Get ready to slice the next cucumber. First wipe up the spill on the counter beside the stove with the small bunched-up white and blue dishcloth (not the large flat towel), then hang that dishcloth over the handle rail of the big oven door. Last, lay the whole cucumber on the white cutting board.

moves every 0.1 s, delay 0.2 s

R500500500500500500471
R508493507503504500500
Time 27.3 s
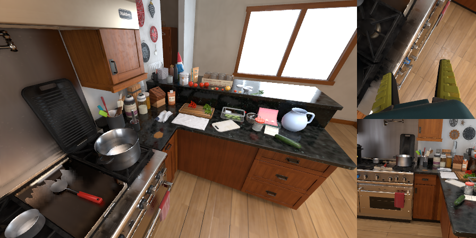C532 R427646239490594533592496539092e487621179 E522532

R520483517507510500500
R527477524509514500500
R529476526510515499500
R529475526511515499500
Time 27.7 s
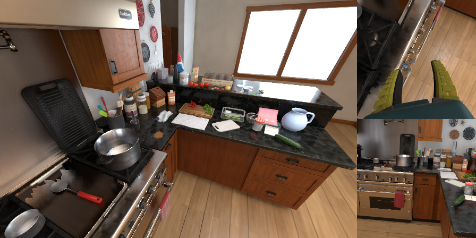C532 R434640246494591542596494526064e488620178 E522532

R529475525511515499500
R529475525511515500500
R529475526511515500500
R529476526511515499500
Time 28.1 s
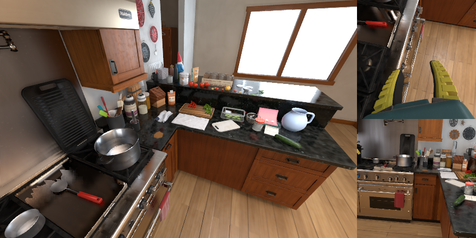C532 R449628259507582557600491500063e486620178 E522532

R529475525511515499500
R530475525511515499500
R529475525511515499500
R529475525511515499500
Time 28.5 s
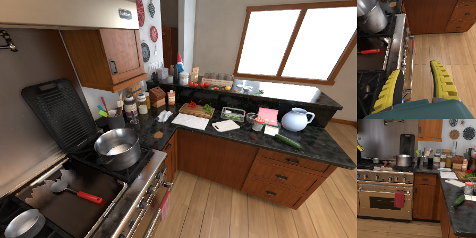C532 R460619268519574565598492480063e483619181 E522532

R529475525511515499500
R529474525511515499500
R529474525511515499500
R522481519509512500500
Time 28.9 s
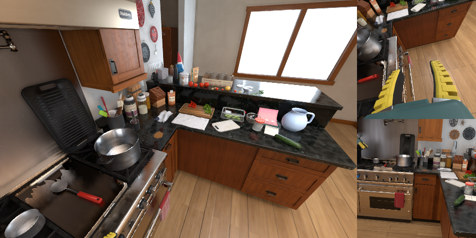C532 R474606281537562570589497455063e478618188 E522532

hold
R501499501
R500500500
hold
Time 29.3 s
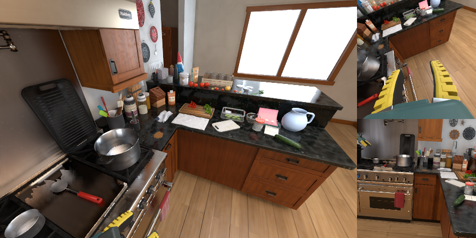C532 R478603284542558570585500448063e476617192 E522532

R500501500
R500506500e501505499
R500512500e500512499
R500518500e500517499
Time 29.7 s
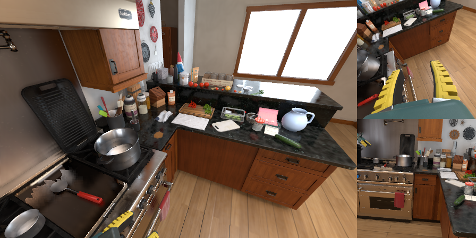C532 R478603284542558570585500448063e476617192 E522532

R500522500e501519498
R500522500e501520498
R500520500e500519499
R500517500e500518500
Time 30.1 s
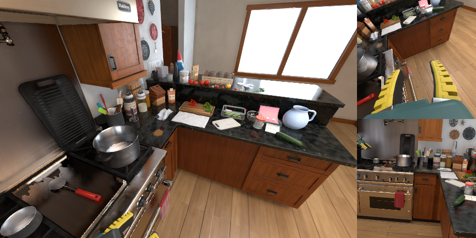C532 R478605284542558570585500448063e477617191 E522532

R500517500e500518500
R500518500e500518500
R500518500e500518500
R500517500e500518500
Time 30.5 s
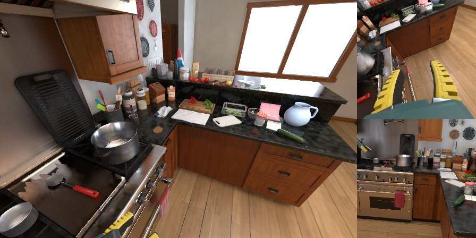C532 R478605284542558570585500448063e477617191 E522532

R500517500e500517500
R500517500e500517500
R500517500e500517500
R500517500e500517500
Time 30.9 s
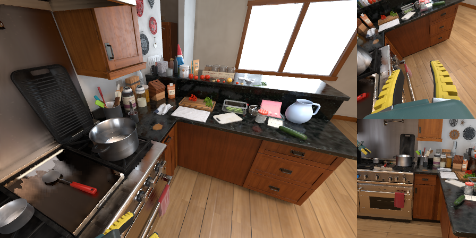C532 R478605284542558570585500448063e477618191 E522532

R500516500e500517500
R500517500e500517500
R500516500e500517500
R500516500e500517500
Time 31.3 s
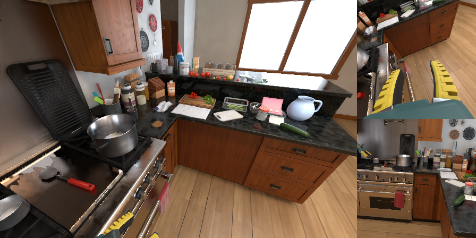C532 R478605284542558570585500448063e477618191 E522532

R500516500e500517500
R500516500e500516500
R500515500e500515500
R500512500e499514501
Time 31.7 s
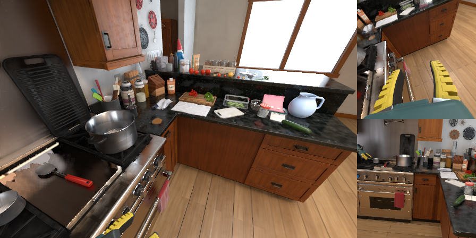C532 R478605284542558570585500448063e477618191 E522532

R500507500e498511503
hold
hold
hold
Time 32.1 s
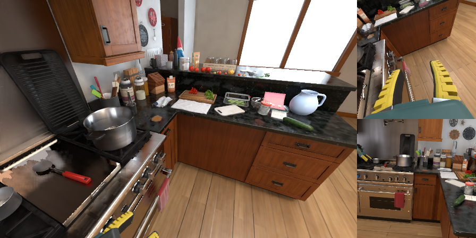C532 R478603284542558570585500448063e476617192 E522532

hold
hold
B501500501
B504500502
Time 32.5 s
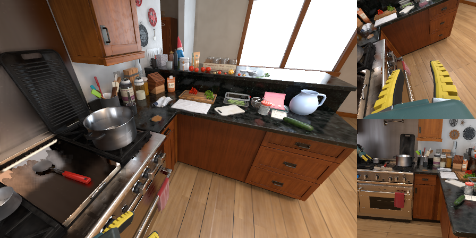C532 R478603284542558570585500448063e476617192 E522532

B507500503
B511500505
B515500508
B519500510
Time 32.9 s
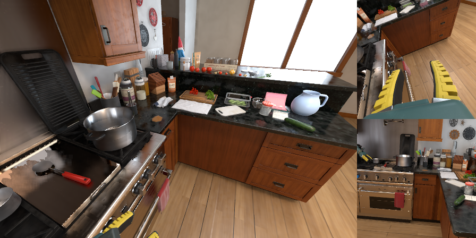C532 R478604284542558570585500448063e476617192 E522532

B522499511
B526499513
B529499515
B533499516
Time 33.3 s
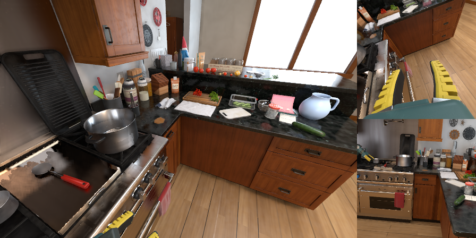C532 R478604284542558570585500448063e475617190 E522532

B536498518
B540497520
B543496521
B546495522
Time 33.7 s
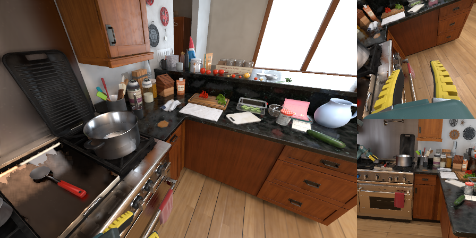C532 R478604284543558570585500448063e475617190 E522532

B549495524
B552493525
B555491527
B557490528
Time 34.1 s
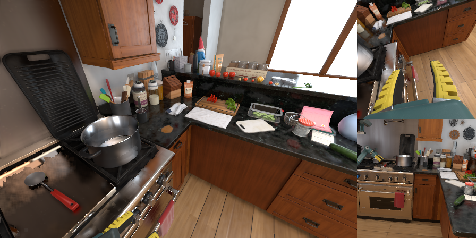C532 R478604284542557570585500448063e476617192 E522532

B559488529
B561487529
B564485530
B565482531
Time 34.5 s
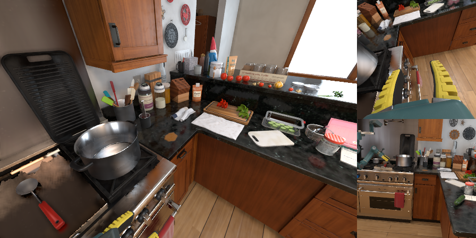C532 R478604284543557570585500448063e476617192 E522532

B566480532
B567479533
B568476534
B569474534
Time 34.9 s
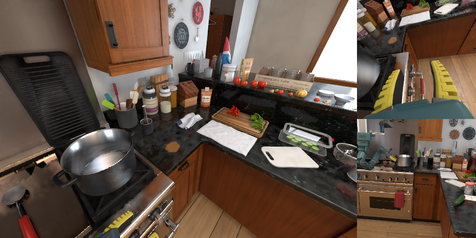C532 R478604284542557570585500448063e474617189 E522532

B569472534
B568470534
B567468534
B566466534
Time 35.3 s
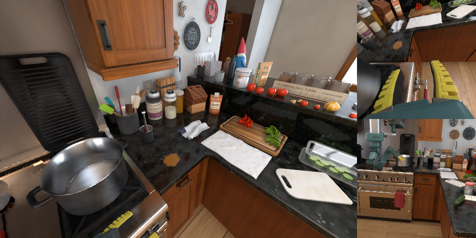C532 R478604284543557570585500448063e473617189 E522532

B565465534
B564464533
B562463533
B560461533
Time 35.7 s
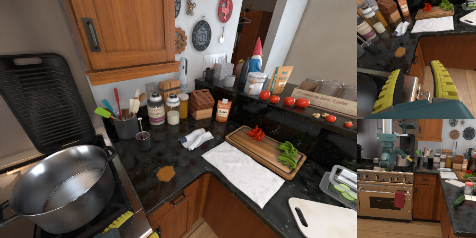C532 R478604284543557570585500448063e476617192 E522532

B557460533
R500500500 B555460532
B553461531
B550460530
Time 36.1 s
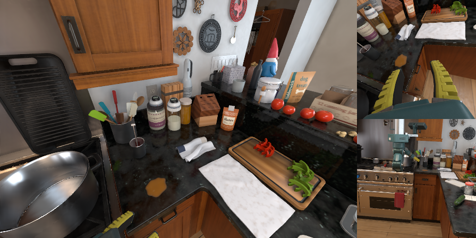C532 R478604284543557570585500448063e473617190 E522532

B547460529
B545461528
B542462527
B539463526
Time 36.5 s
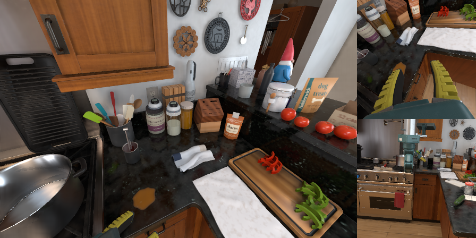C532 R478604284542557570585500448063e476617192 E522532

B536464525
B533465523
B530467522
B528469520
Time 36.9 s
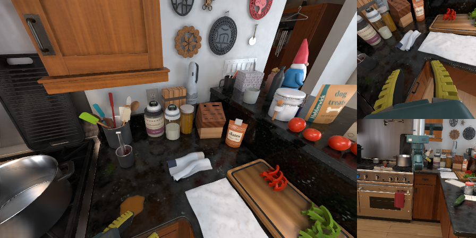C532 R478604284543557570585500448063e476617192 E522532

B525471519
B522474517
B519476516
B517478514
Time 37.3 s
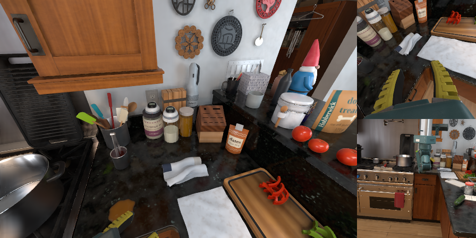C532 R478604284542558570585500448063e474617191 E522532

B515481512
B512484510
B510487509
B508490507
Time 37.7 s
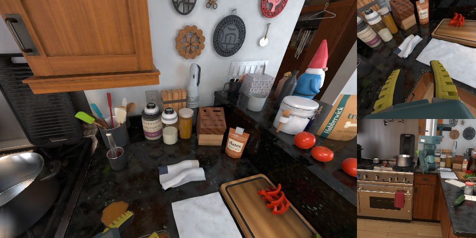C532 R478604284542558570585500448063e476617192 E522532

B505492505
B503495503
hold
hold
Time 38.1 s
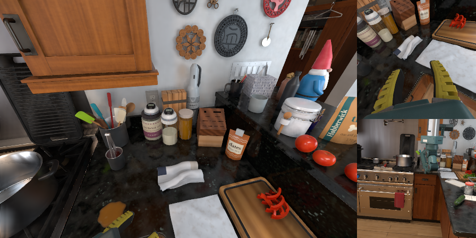C532 R478604284542558570585500448063e476617192 E522532

hold
hold
hold
E502509
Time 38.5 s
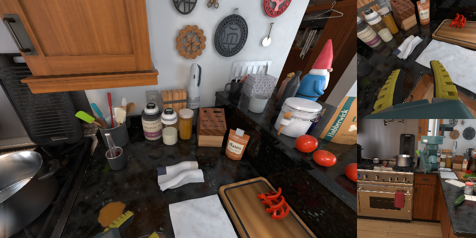C532 R478604284542558570585500448063e476617192 E522532

E507533
E513565
E518593
E521605
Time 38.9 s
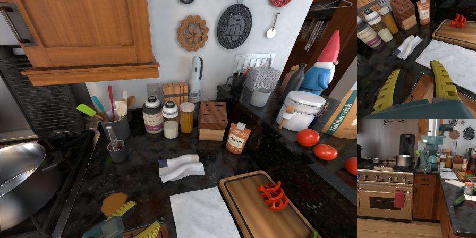C539 R480601286544558569584500446063e475615193 E523539

E519597
E514569
hold
hold
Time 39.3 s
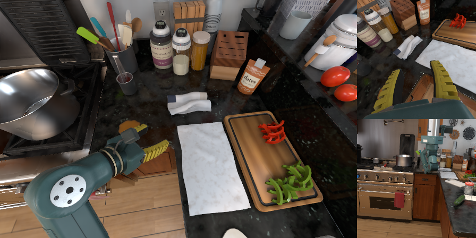C563 R485593293550558565579500439063e472606201 E528563

hold
hold
hold
hold
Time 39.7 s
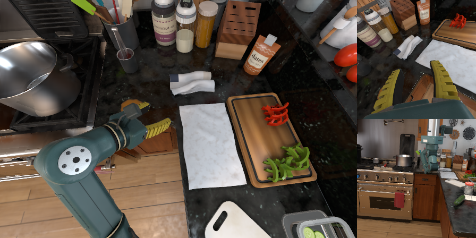C566 R485592294551558564578500438063e472605202 E529566

R501501503
R506505520500502500500
R511509539500505500500
R512510548500506500500
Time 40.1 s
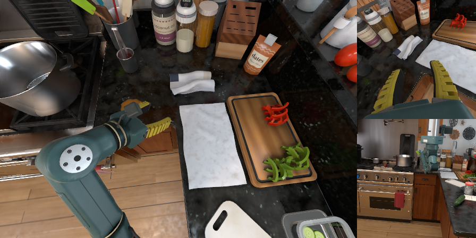C566 R486593297551558563578500437063e471605205 E529566

R512511547501505500500
R513511547501505500500
R513511548501505500500
R513510548501505500500
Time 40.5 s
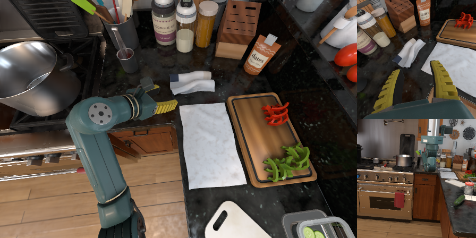C566 R492598318557558558571500430063e468601221 E529566

R513512546501505500500
R514516545501504500500
R514521541501503500500
R516531531
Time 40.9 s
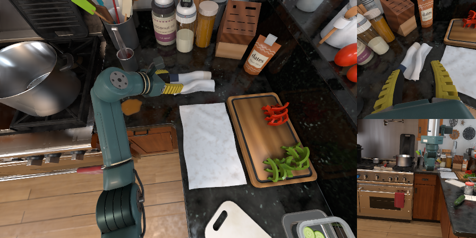C566 R499605341562558553565500424063e467594238 E529566

R516537520501500500500
R510526509
R502509503
hold
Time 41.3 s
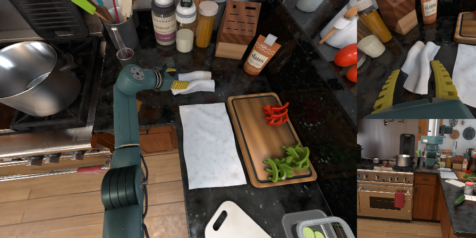C566 R504616349563557552564500423063e469593245 E529566

hold
R503518501
R506534503
R506535502499500499500
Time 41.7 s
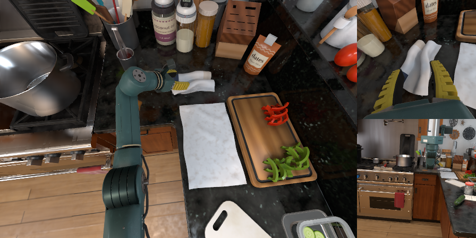C566 R504619349563557553564501423063e469595245 E529566

R504525502
R502515501
hold
hold
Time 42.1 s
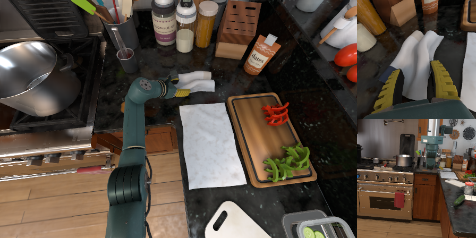C566 R506631349563557552564499423063e470597246 E529566

R500499500500500500460
R500500500500500500460
R500500500500500500460
R500500500500500500490
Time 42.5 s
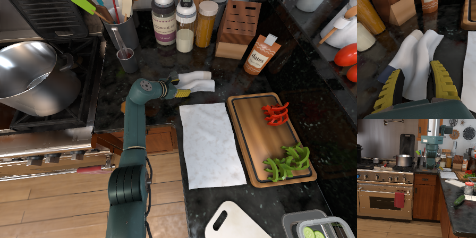C566 R506631350563557552564499423054e470598246 E529566

R500500500500500500490
R500500500500500500490
R500500500500500500490
R500500500500500500490
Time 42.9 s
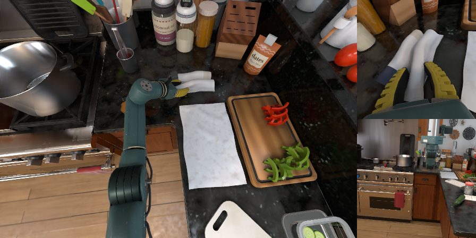C566 R506631350563557552564499423031e470598246 E529566

R500500500500500500490
R500500500500500500490
R500500500500500500490
R500500500500500500490
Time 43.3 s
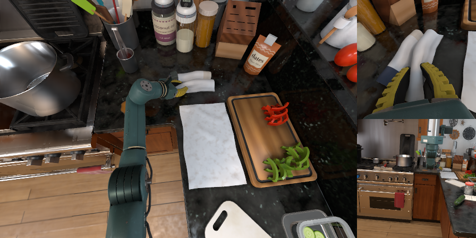C566 R506631350563557552564499423021e470598246 E529566

R500500500500500500492
R500500500500500500493
hold
hold
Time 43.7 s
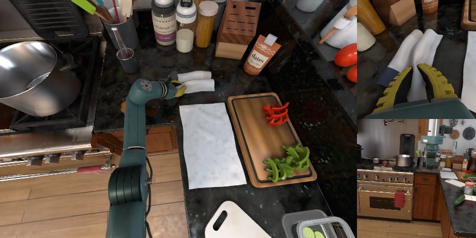C566 R506631350563557552564499423006e470598246 E529566

hold
hold
R500500500500500500490
hold
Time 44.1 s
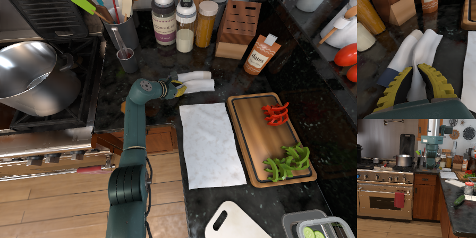C566 R506631350563557552564499423006e470598246 E529566

hold
hold
hold
hold
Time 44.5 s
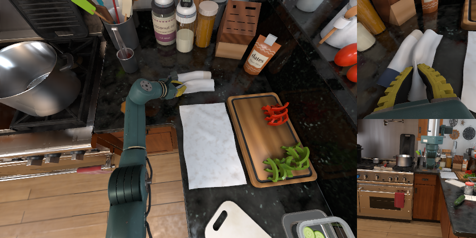C566 R506631350563557552564499423002e470598246 E529566

R495479497
R491458494
R489450493
R489453492
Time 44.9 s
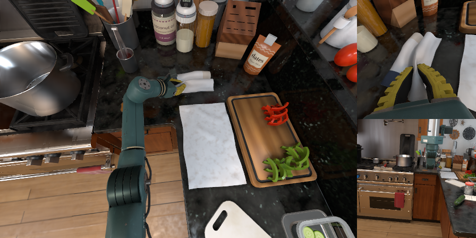C566 R504622348563557553564500423002e469596245 E529566

R485455489500499500500
R480457486500497500500
R474463481500493500500
R470468478499490500500
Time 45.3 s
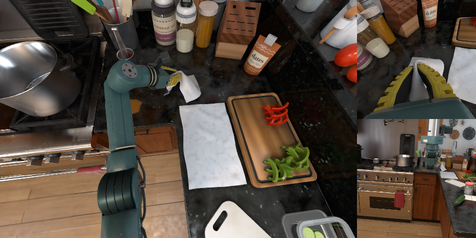C566 R496600342561557555567500426002e467592242 E529566

R466474475499489500500
R467476477500489500500
R479486485
R493496495499498500500
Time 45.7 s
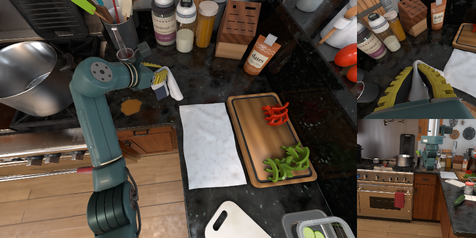C566 R483589332551557565578500438002e464593233 E529566

hold
R501500500
hold
R499501500
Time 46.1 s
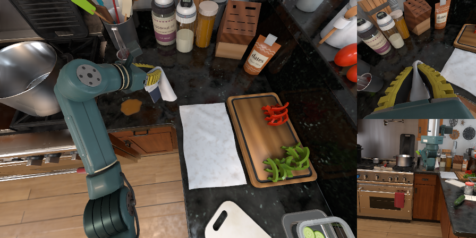C566 R482589332551557564579500438002e463593232 E529566

R487514497500499501500
R472530493499497501500
R465539491498496501500
R464539491498496502500
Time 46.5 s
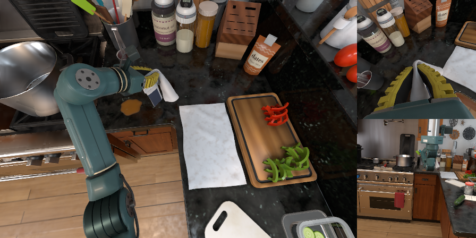C566 R476595331549558565580500440002e462596229 E529566

R466539492498496502500
R468538492498496501500
R473534494
R479529496
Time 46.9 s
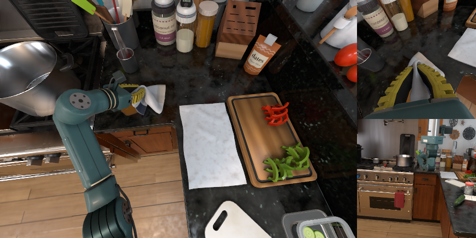C566 R461612327544561566583500444002e459602224 E529566

R483526496
R483526496
R484525498
R485521500500499501500
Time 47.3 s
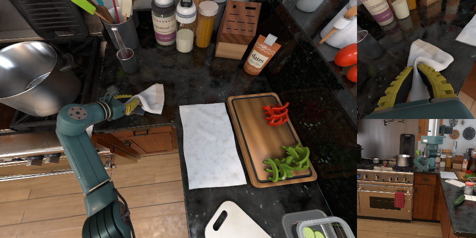C566 R453625325544561566583500445002e457605222 E529566

R488513504
R491505508
R490500509500500500500
R487501505
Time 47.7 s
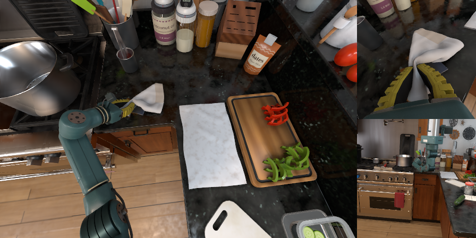C566 R447631327543562566584500445002e455606223 E529566

R486500499
R487500495
R489501490
R492500487
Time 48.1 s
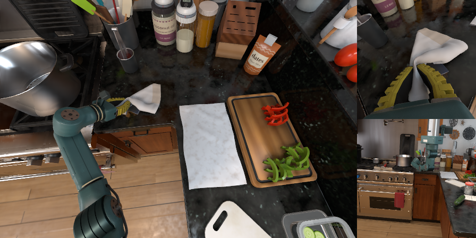C566 R441631327543562566584500445002e452604225 E529566

R498500484
R503500484
R508501486
R512500488
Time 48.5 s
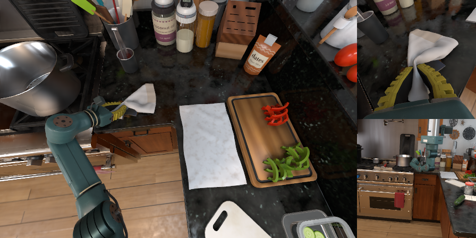C566 R440631320543562566584500445002e453606220 E529566

R516500493
R519501498
R519500505
R517501510
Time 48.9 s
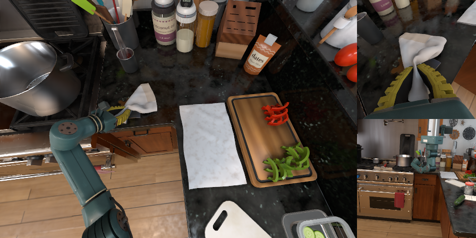C566 R448631317543562566584500445002e458609216 E529566

R513500515
R508500518
R502500520
R496500520
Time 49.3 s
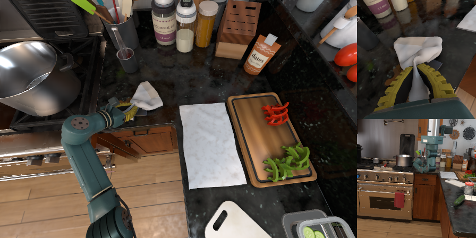C566 R452631324543562566584500445002e458608220 E529566

R490500518
R485500515
R488500509
R495500503
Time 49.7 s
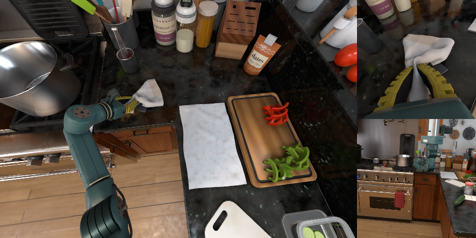C566 R449631331544562566583500445002e454604227 E529566

hold
hold
R490500501
R481500501
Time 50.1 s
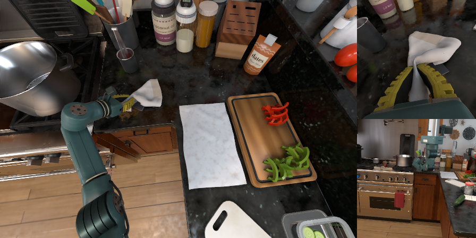C566 R447631332543562566584500445002e453604228 E529566

R476500497
R478500490
R483500483
R488500480
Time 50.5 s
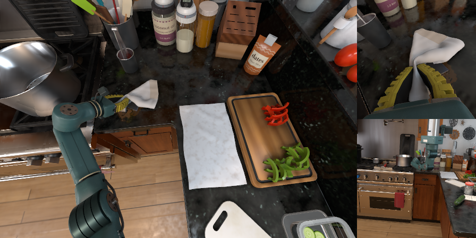C566 R438631330543562566584500445002e449602228 E529566

R494501477
R501501475
R508500476
R514500479
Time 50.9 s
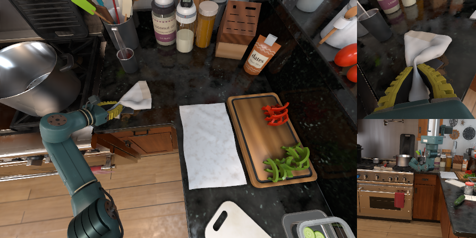C566 R435631320543562566584500445002e451606221 E529566

R520500484
R524501489
R526501496
R527500503
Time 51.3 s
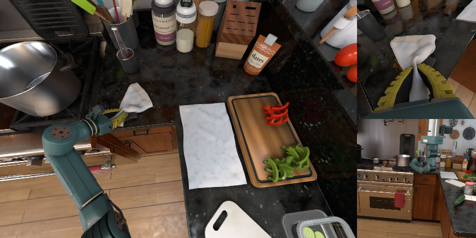C566 R443631313543562566584500446002e458609214 E529566

R525500511
R522501518
R516500523
R509500526
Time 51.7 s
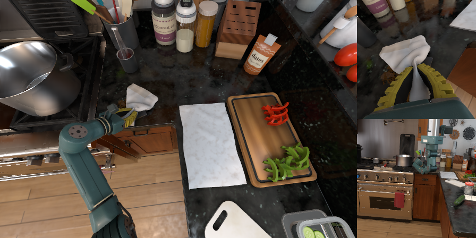C566 R454631317543562566584500445002e461610214 E529566

R501500528
R494500528
R486500524
R480500519
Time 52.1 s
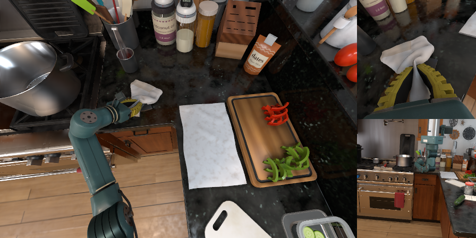C566 R455631329544562566583500445002e458606224 E529566

R475500513
R472500508
R472500500
R473500492
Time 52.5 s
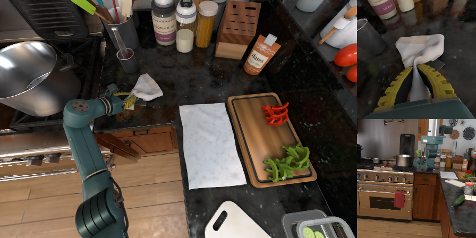C566 R445631335544562566583500445002e451602231 E529566

R476501484
R480500480
R487500475
R494501473
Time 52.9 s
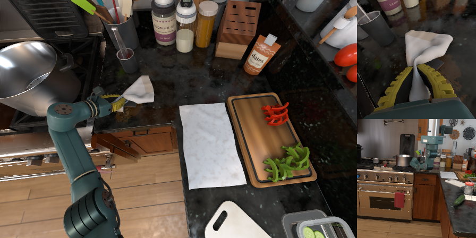C566 R435631329543561566584500445002e447602228 E529566

R502501472
R509500473
R516501476
R519501481
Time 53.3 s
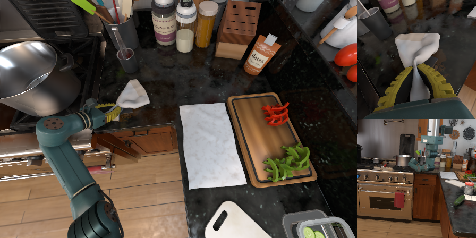C566 R436631316543562566584500446002e451606219 E529566

R513500490
hold
R500500500
hold
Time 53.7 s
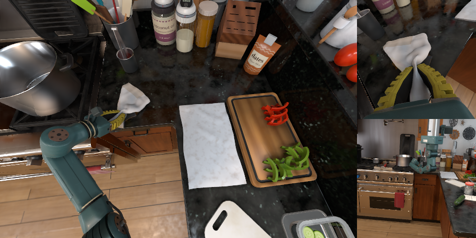C566 R440631312543562566584500445002e456609214 E529566

R500497499
R500479496501499500500
R501459492502497499500
R501450490502496499500
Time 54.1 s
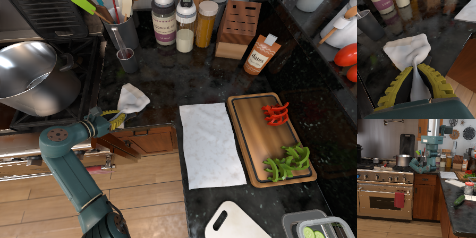C566 R440627311543561567584500446002e456608214 E529566

R500450490501497499500
R498452487501497499500
R494453483502497499500
R489459476502496498500
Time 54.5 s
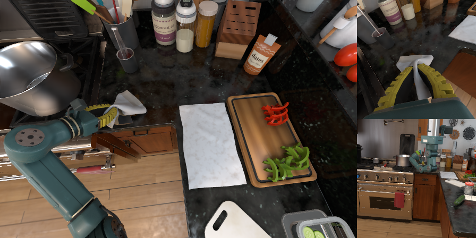C566 R440602305539559571587501451002e456604212 E529566

R483465470501496499500
R478473465500496499500
R474479463500496499500
R472483461500496500500
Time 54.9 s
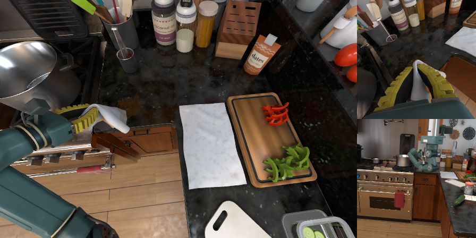C566 R431588291535557574590500457002e453600209 E529566

R472485461500497500500
R472486461501497500500
R473487463500496500500
R483492477
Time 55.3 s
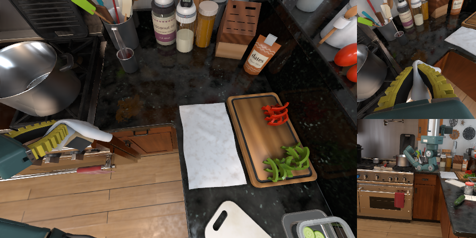C566 R419581274531556577593501463002e449598203 E529566

hold
hold
R500500500
hold
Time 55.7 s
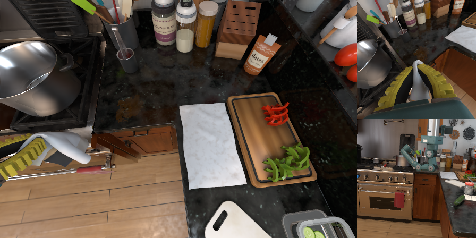C566 R417580270530556577593500464002e447597201 E529566

hold
Re504498498
hold
hold
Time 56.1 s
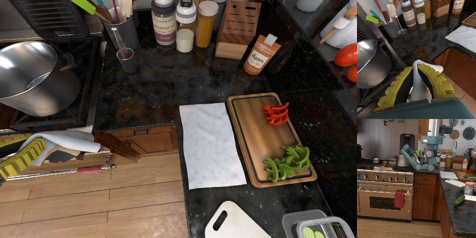C566 R417580270530556577593500464002e447597201 E529566

B499502501
B495507506
B490514514
B484523521
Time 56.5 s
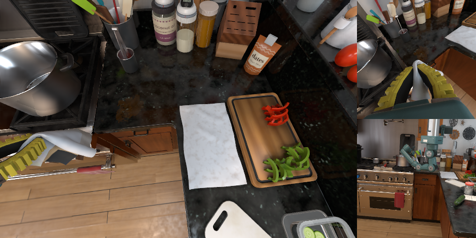C566 R417580270530556577593500464002e447597201 E529566

B479531528
B475539534
B472545539
B470551543
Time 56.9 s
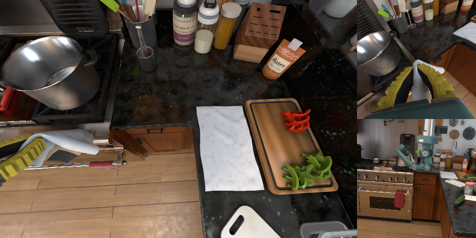C566 R417580270530556577593500464002e447597201 E529566

B470556547
B471559549
B473560549
B476561548
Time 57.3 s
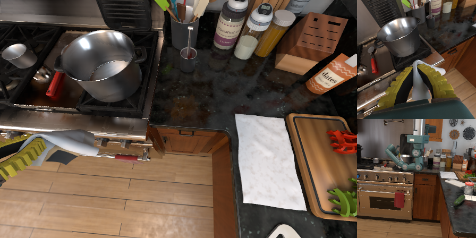C566 R417580270530556577593500464002e451597201 E529566

B479560547
R500500501 B481557544
B485552540
B489546536
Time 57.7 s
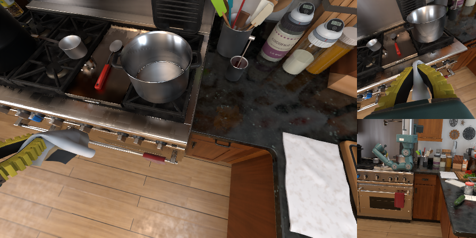C566 R416580270530556577593500464002e451597201 E529566

B492538530
B495529523
B497520515
B498511508
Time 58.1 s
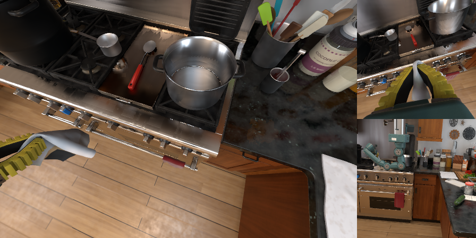C566 R416580270530556577593500464002e448597201 E529566

hold
hold
hold
hold
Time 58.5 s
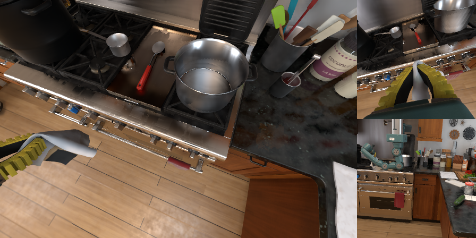C566 R417580270530556577593500464002e447597201 E529566

hold
hold
R508520508500498500500
R516540515500497500500
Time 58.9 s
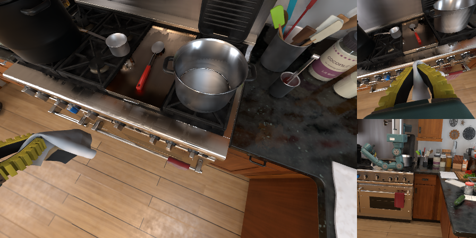C566 R417580270530556577593500464002e447597201 E529566

R521547517501497499500
R519546517501497500500
R519546518501496500500
R519546518501496499500
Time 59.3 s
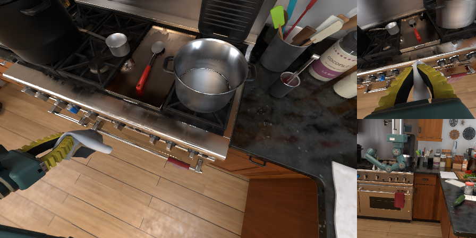C566 R424599277526556579595500468002e461606198 E529566

R518547517501497499500
R518546517501497500500
R517547517501496500500
R515546516501496500500
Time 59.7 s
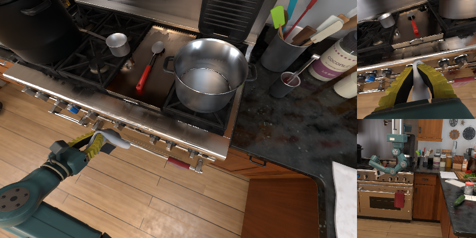C566 R433619285523555580596500473002e472613194 E529566

R511544515
R508542515
R506541514
R505541513
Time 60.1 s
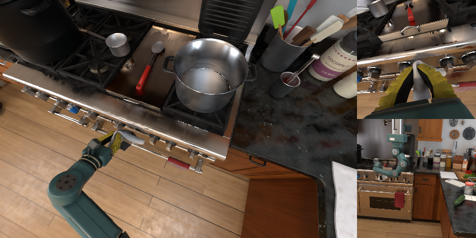C566 R438639292520555581597500475002e476617192 E529566

R504539510
R502535508
R501531505
R500529503
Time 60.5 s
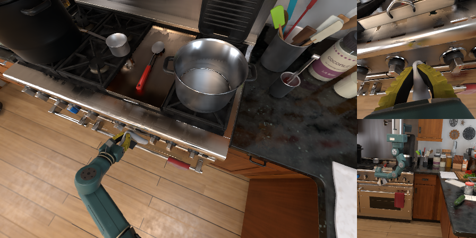C566 R440656297520554581597500475002e475621193 E529566

R501529502
R501529502
R501529501
R502529500
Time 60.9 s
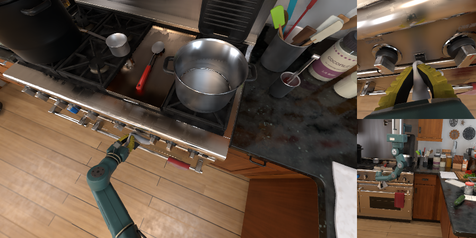C566 R440670298520554581597500475002e473623195 E529566

R503531498
R504532498
R504532497
R505532497
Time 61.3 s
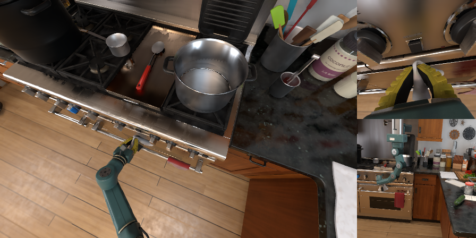C566 R442685298520554582597500475002e472626196 E529566

R506531495
R506529492
R506525489
R507523487
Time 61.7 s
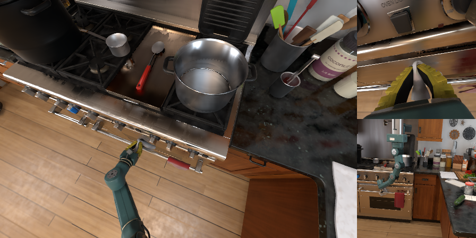C566 R444697295521554582597500475002e471628198 E529566

R508522486
R506520487
R503512492
R501504497
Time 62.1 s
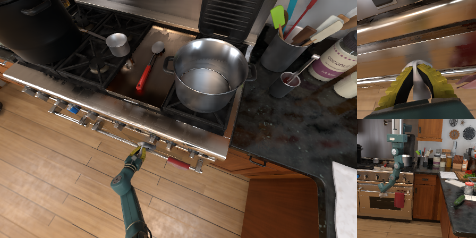C566 R447707289520554582597500476002e471630198 E529566

hold
hold
hold
hold
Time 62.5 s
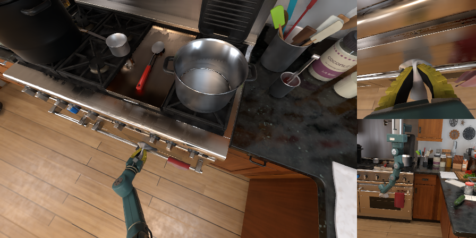C566 R447708289520554582597500476002e472630197 E529566

hold
hold
hold
hold
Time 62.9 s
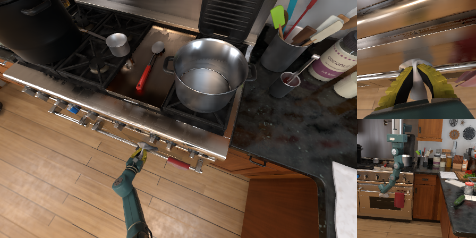C566 R447708289520554582597500476002e472630197 E529566

hold
hold
hold
hold
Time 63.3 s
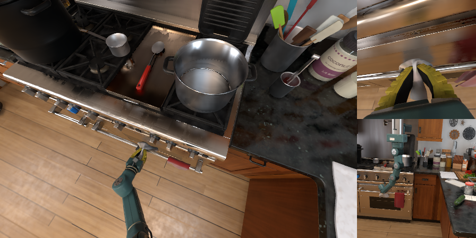C566 R447708289520554582597500476002e472630197 E529566

R500504496
R500509492
R500511490
R499510492500500500540
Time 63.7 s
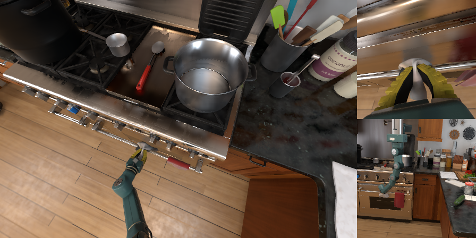C566 R447710287520554582597500476002e472631197 E529566

R500507495499500500540
R500502498500500500540
R500500499500500500540
R500500500500500500540
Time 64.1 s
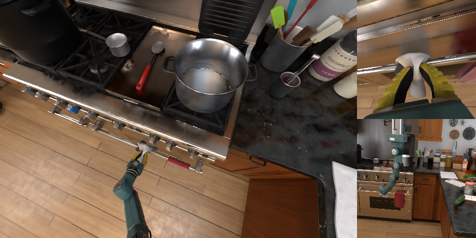C566 R447712285520554582597500476027e471631198 E529566

R500500501500500500540
R500500500500500500532
hold
hold
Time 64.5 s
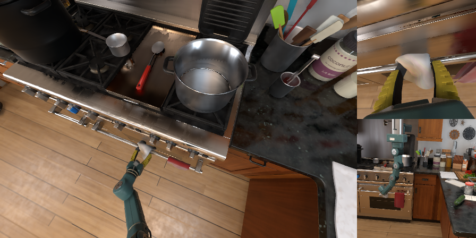C566 R447712285520554582597500476086e471631198 E529566

hold
R500499499
R499492490
R497484480
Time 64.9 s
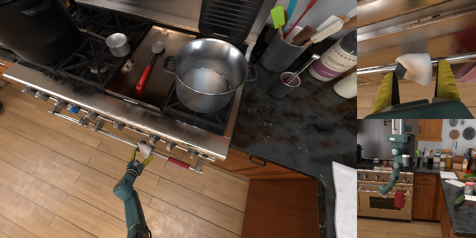C566 R447712285520554582597500476087e471631197 E529566

R495480476
R495477478
R495471482
R495464485499501499500
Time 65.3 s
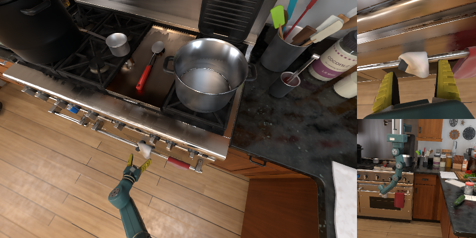C566 R445704275520554581597501476087e479630189 E529566

R496455491499502500500
R496448497499503500500
R496446499
R496446499499503500500
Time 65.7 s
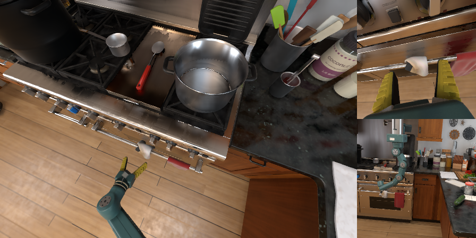C566 R444682271522556580596500474087e487625185 E529566

R497446499
R496445501499503500486
R497445502
R497445504500503499500
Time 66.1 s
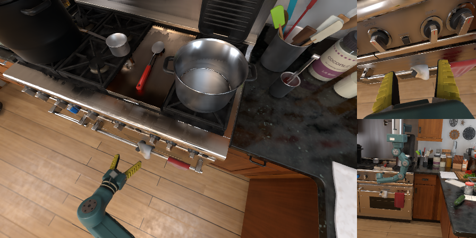C566 R442661270524558578596500471084e489621184 E529566

R499446505500504499500
R498446506500504500500
R498446507500504500500
R499446508501505499500
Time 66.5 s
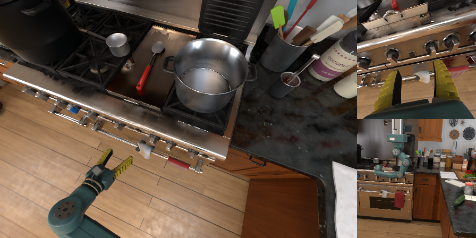C566 R441637272527558577594500467074e485618186 E529566

R499446509501505499500
R499447509500504500500
R500447509500504500500
R500447509500504500500
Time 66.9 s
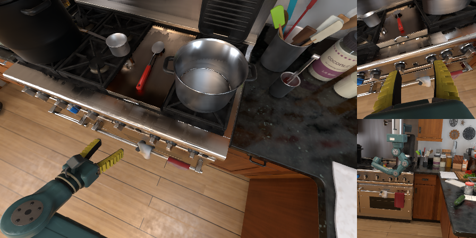C566 R441610276532558575592500461074e474614192 E529566

R499447509500504500500
R499447509501504500500
R499447509501504500500
R500451508500503500500
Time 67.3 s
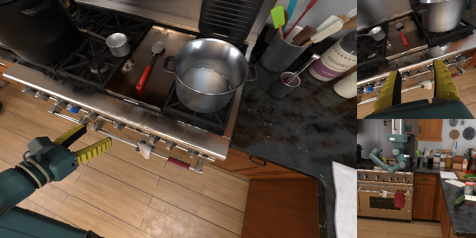C566 R441590280536558573590500456074e461605201 E529566

R500469505500502500500
hold
hold
hold
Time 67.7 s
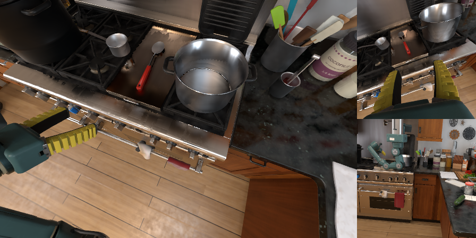C566 R441576282538558572588500453074e453597207 E529566

R500500500
hold
B500499499
B500499495
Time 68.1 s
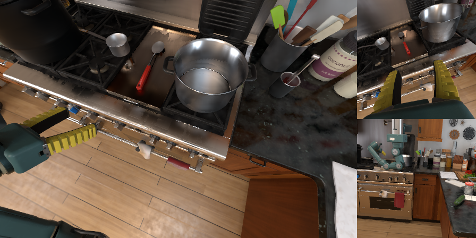C566 R441576282538558572588500453074e453598207 E529566

B501499491
B501498486
B500497481
B500497475
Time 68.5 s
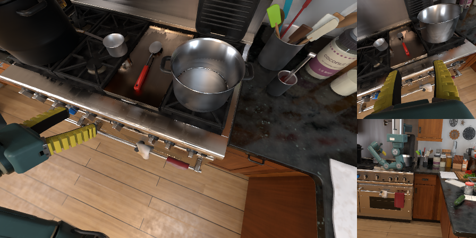C566 R441576282538558572588500453074e454598207 E529566

B501496471
B501495466
B501494462
B502493458
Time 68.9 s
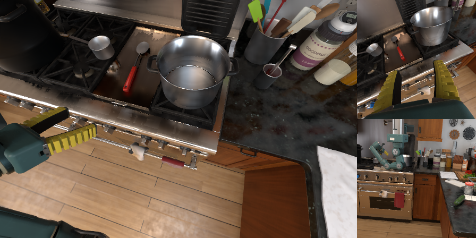C566 R441576282538558572588500453074e453598207 E529566

B502492454
B503491449
B504490445
B504489442
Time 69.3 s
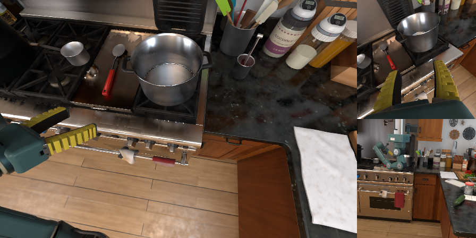C566 R441576282538558572588500453074e453598206 E529566

B505488438
B507487435
B508486432
B509485429
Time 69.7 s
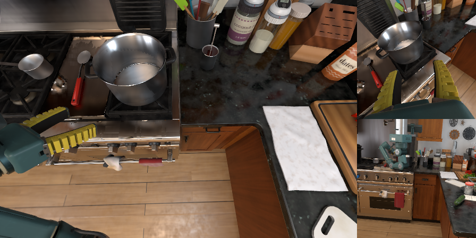C566 R441576282538558572588500453074e454598207 E529566

B511485426
B513485424
B514485422
B516485420
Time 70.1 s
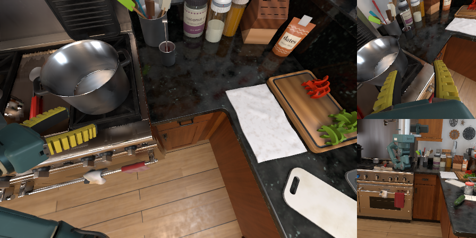C566 R441576282538558572588500453074e454598207 E529566

B518485418
B519485417
B521486416
B522488416
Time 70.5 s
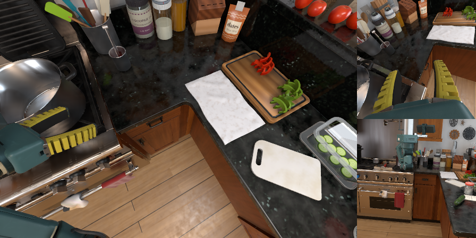C566 R441576282538558572588500453074e452598205 E529566

B523489415
B524490415
B524492415
B524494416
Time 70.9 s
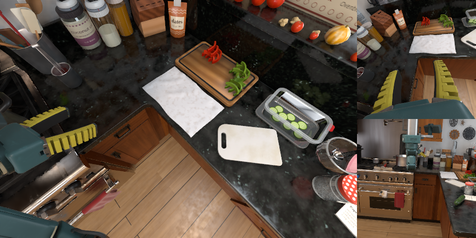C566 R441576282538558572588500453074e454598207 E529566

B524496416
B524497417
B524498418
B523500420
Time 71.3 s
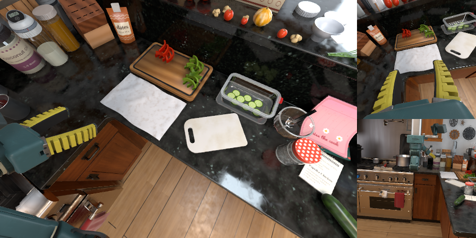C566 R441576282538558572588500453074e454598207 E529566

B521502422
B519503424
B518503427
B517504429
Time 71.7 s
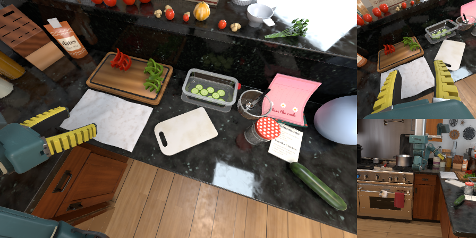C566 R441576282538558572588500453074e454598207 E529566

B515505432
B514505435
B512506438
B511506442
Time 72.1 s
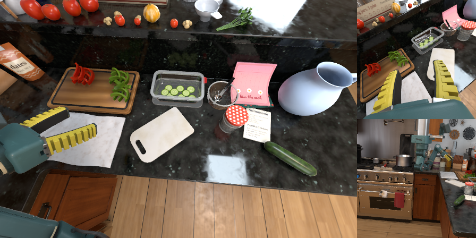C566 R441576282538558572588500453074e453598206 E529566

B510505446
B508505450
B506504453
B505504458
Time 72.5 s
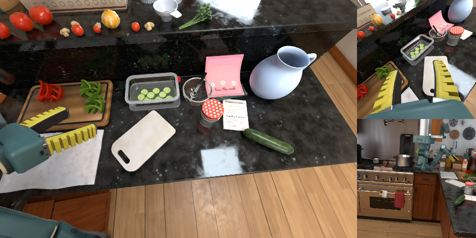C566 R441576282538558572588500453074e453598207 E529566

B505504462
R499500500 B504503467
B503503471
B503502476
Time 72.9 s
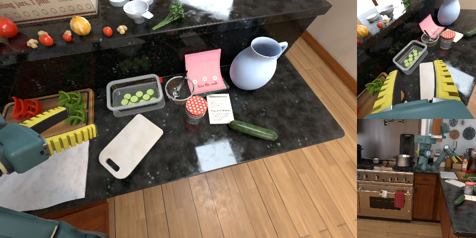C566 R441576282538558572588500453074e453598207 E529566

B502502481
B501502486
B501501491
B501500495
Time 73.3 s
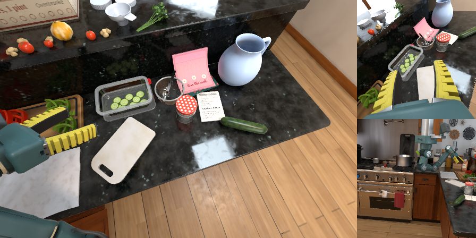C566 R441576282538558572588500453074e454598207 E529566

hold
hold
hold
hold
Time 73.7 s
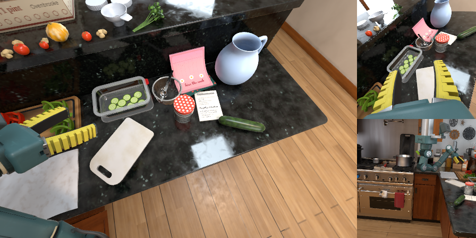C566 R441576282538558572588500453074e454598207 E529566

R522504504500506500500
R544508509500513500500
R552509510500515501500
R550509510500515501500
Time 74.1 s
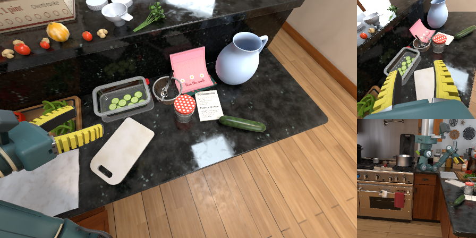C566 R450578284545558568584500445074e456599208 E529566

R551509510500515500500
R552509510500515500500
R551508509500515500500
R551509509500515500500
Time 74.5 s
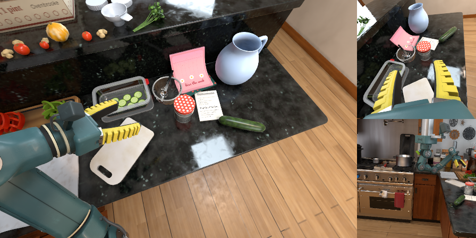C566 R476582289560559555567501426074e463601211 E529566

R551509510500515500500
R551509510500515500500
R550509509500515501500
R550509510500515501500
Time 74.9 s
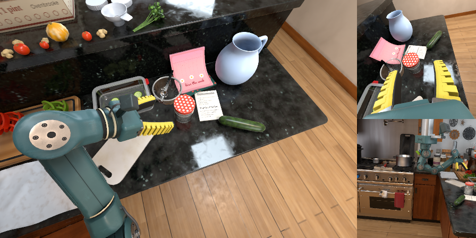C566 R498587293570560539549501413074e468601216 E529566

R551508510500515500500
R551508510500514500500
R550508510500514500500
R550509510500515500500
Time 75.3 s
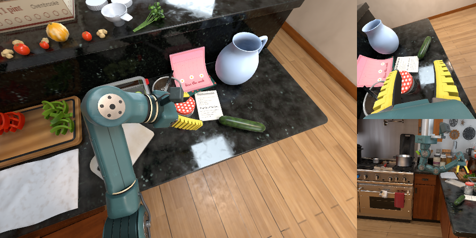C566 R520591297576561523528500404074e473599224 E529566

R551509510500515500500
R551509509500514500500
R550509510501514500500
R549511510501515500500
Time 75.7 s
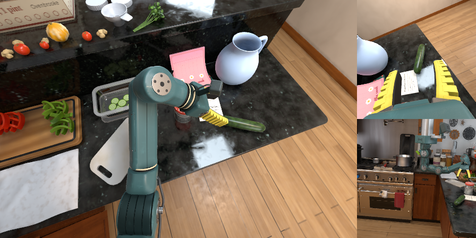C566 R543595302579561504506500400074e481595235 E529566

R545519508500514502500
R538530504501513505500
R527541500502511508500
R517544499502508509500
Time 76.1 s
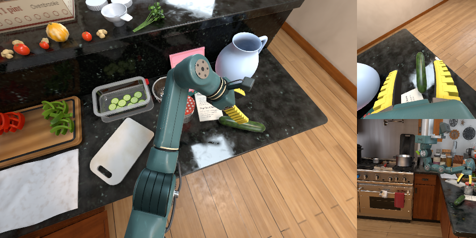C566 R559603304576564489486500401074e491589245 E529566

R508529499501504505500
R502509500501501502500
hold
hold
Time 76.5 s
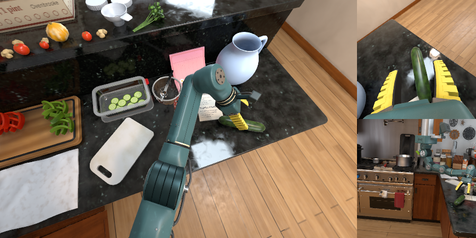C566 R564615304569571484478500402074e494589247 E529566

R504512499501500503500
R508524498502500506500
R509527497501500507500
R507525498501499506500
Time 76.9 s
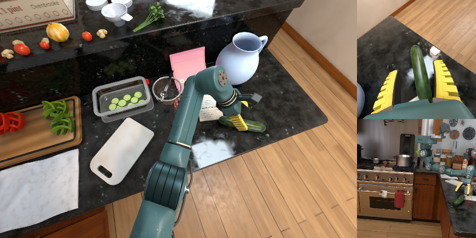C566 R566621303566574486478500402074e496590246 E529566

R505521499
R504517498
R502509500
hold
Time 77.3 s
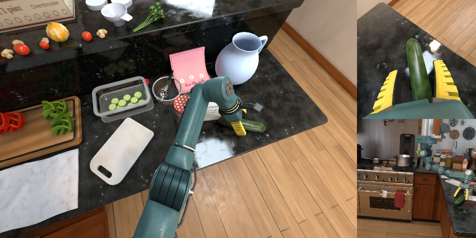C566 R568631302562578487479500402074e497592246 E529566

hold
hold
R500500500500500500460
R500500500500500500460
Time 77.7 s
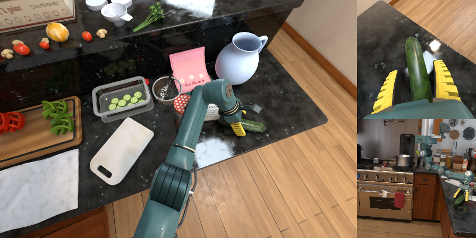C566 R568631303562578487479500402073e497592246 E529566

R500500500500500500460
R500500500500500500460
R500500500500500500471
hold
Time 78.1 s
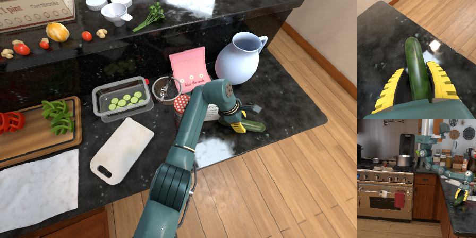C566 R568631303562578487479500402038e497592246 E529566

R500496500500500499490
R497478501499498496490
R494457502499495493490
R493447502499494492500
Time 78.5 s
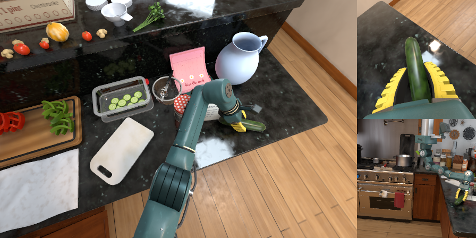C566 R568627303564576487480500402036e497592245 E529566

R494448501498495491500
R494448502498495491500
R494452502499495492500
R496470501500497495500
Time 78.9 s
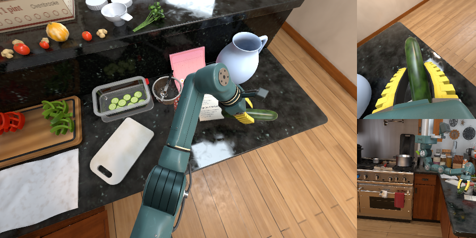C566 R565604303574567492489500401035e493589244 E529566

hold
hold
hold
R478498497500493499500
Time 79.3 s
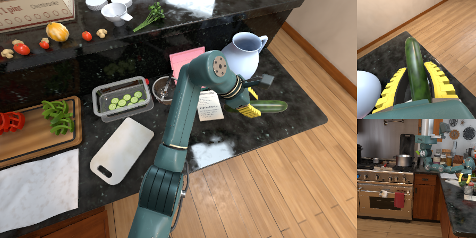C566 R564597304577563494492500400035e492588244 E529566

R457496492500487498500
R448497489500485498500
R451496490500485498500
R450496491500485498500
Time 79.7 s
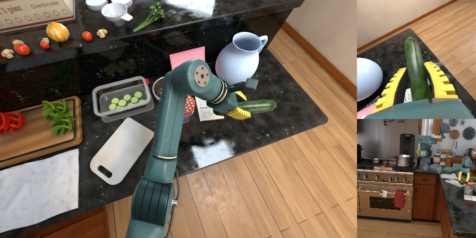C566 R546595300579561510511501401035e485595235 E529566

R449497490500485498500
R450498490500485498500
R450499491500484499500
R449502491499484499500
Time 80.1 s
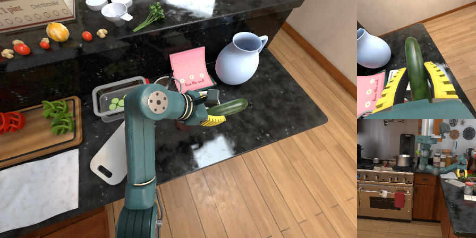C566 R527594296577559526531501405035e476602221 E529566

R450504491499485498500
R450507491500485499500
R450510491500485501500
R451514490499486501500
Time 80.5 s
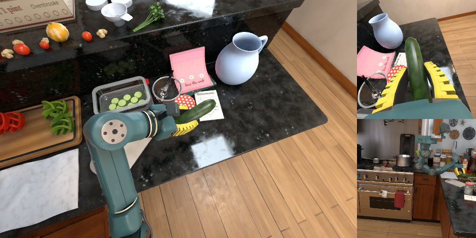C566 R502596291568557546556500417035e472606208 E529566

R452517491498486501500
R452519491498486501500
R452519491499486502500
R452521491499485502500
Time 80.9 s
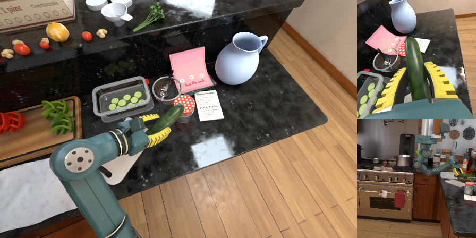C566 R480603287557559558572499430035e473610199 E529566

R453523492499486501500
R455526492498489502500
R458529492497492502500
R462532492497494502500
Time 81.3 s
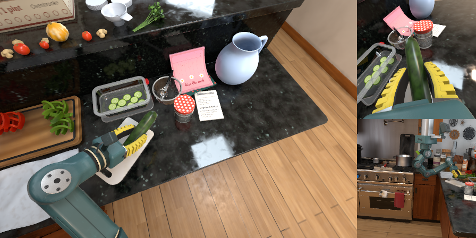C566 R460614283544561566583499444035e475612193 E529566

R468533493497496503500
R481529496497497502500
R492521499
R498511500
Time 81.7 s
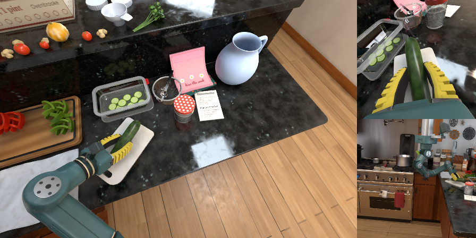C566 R450625281540564566586499449035e474614193 E529566

hold
R500501500
hold
R500501500500500500532
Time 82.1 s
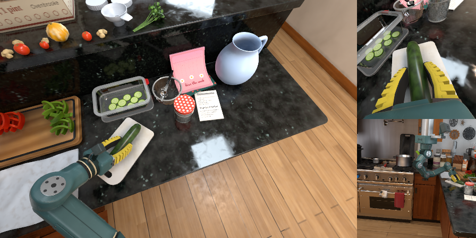C566 R449628281539564566586499449035e475615192 E529566

hold
hold
hold
hold
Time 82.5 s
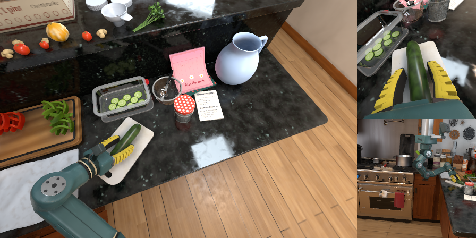C566 R449628280539564566586499449065e475615192 E529566

hold
R499497500
R497482496502500499500
R494466491503500499500
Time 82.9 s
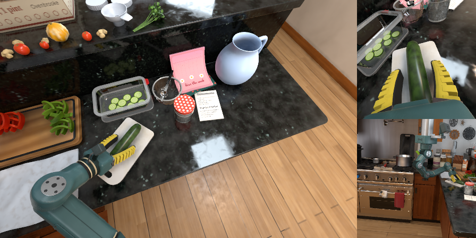C566 R449627280539564566586499449067e475615193 E529566

R493460488503500498500
R493459489503500498500
R494459490503501498500
R494461490503501498500
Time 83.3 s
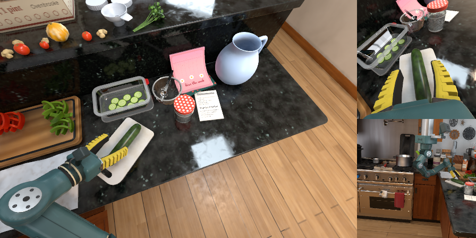C566 R446609275541559569586500449067e472612194 E529566

R496476494
hold
R501500500
hold
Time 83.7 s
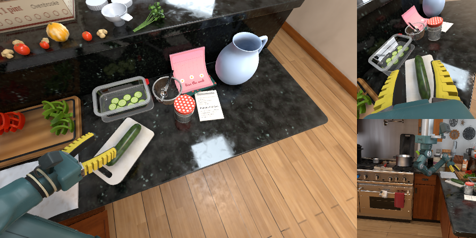C566 R445601273542558570586500449067e468609196 E529566

hold
hold
hold
hold
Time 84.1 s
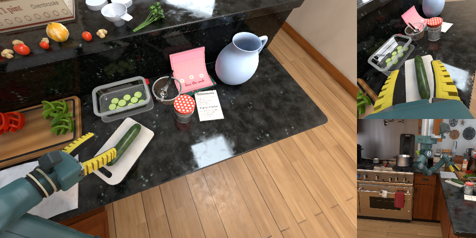C566 R445601273542557570586500449067e468610196 E529566

hold
hold
hold
hold
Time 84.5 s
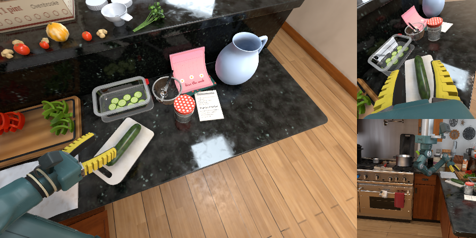C566 R445601273542557570586500449067e468610196 E529566

hold
hold
hold
hold
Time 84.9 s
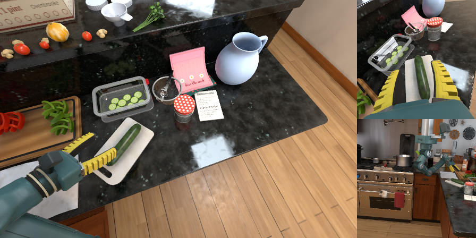C566 R445601273542557570586500449067e468610196 E529566

hold
hold
hold
hold
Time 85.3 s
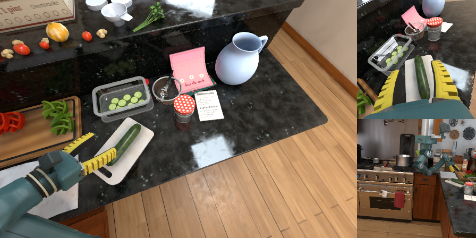C566 R445601273542557570586500449067e468610196 E529566

done
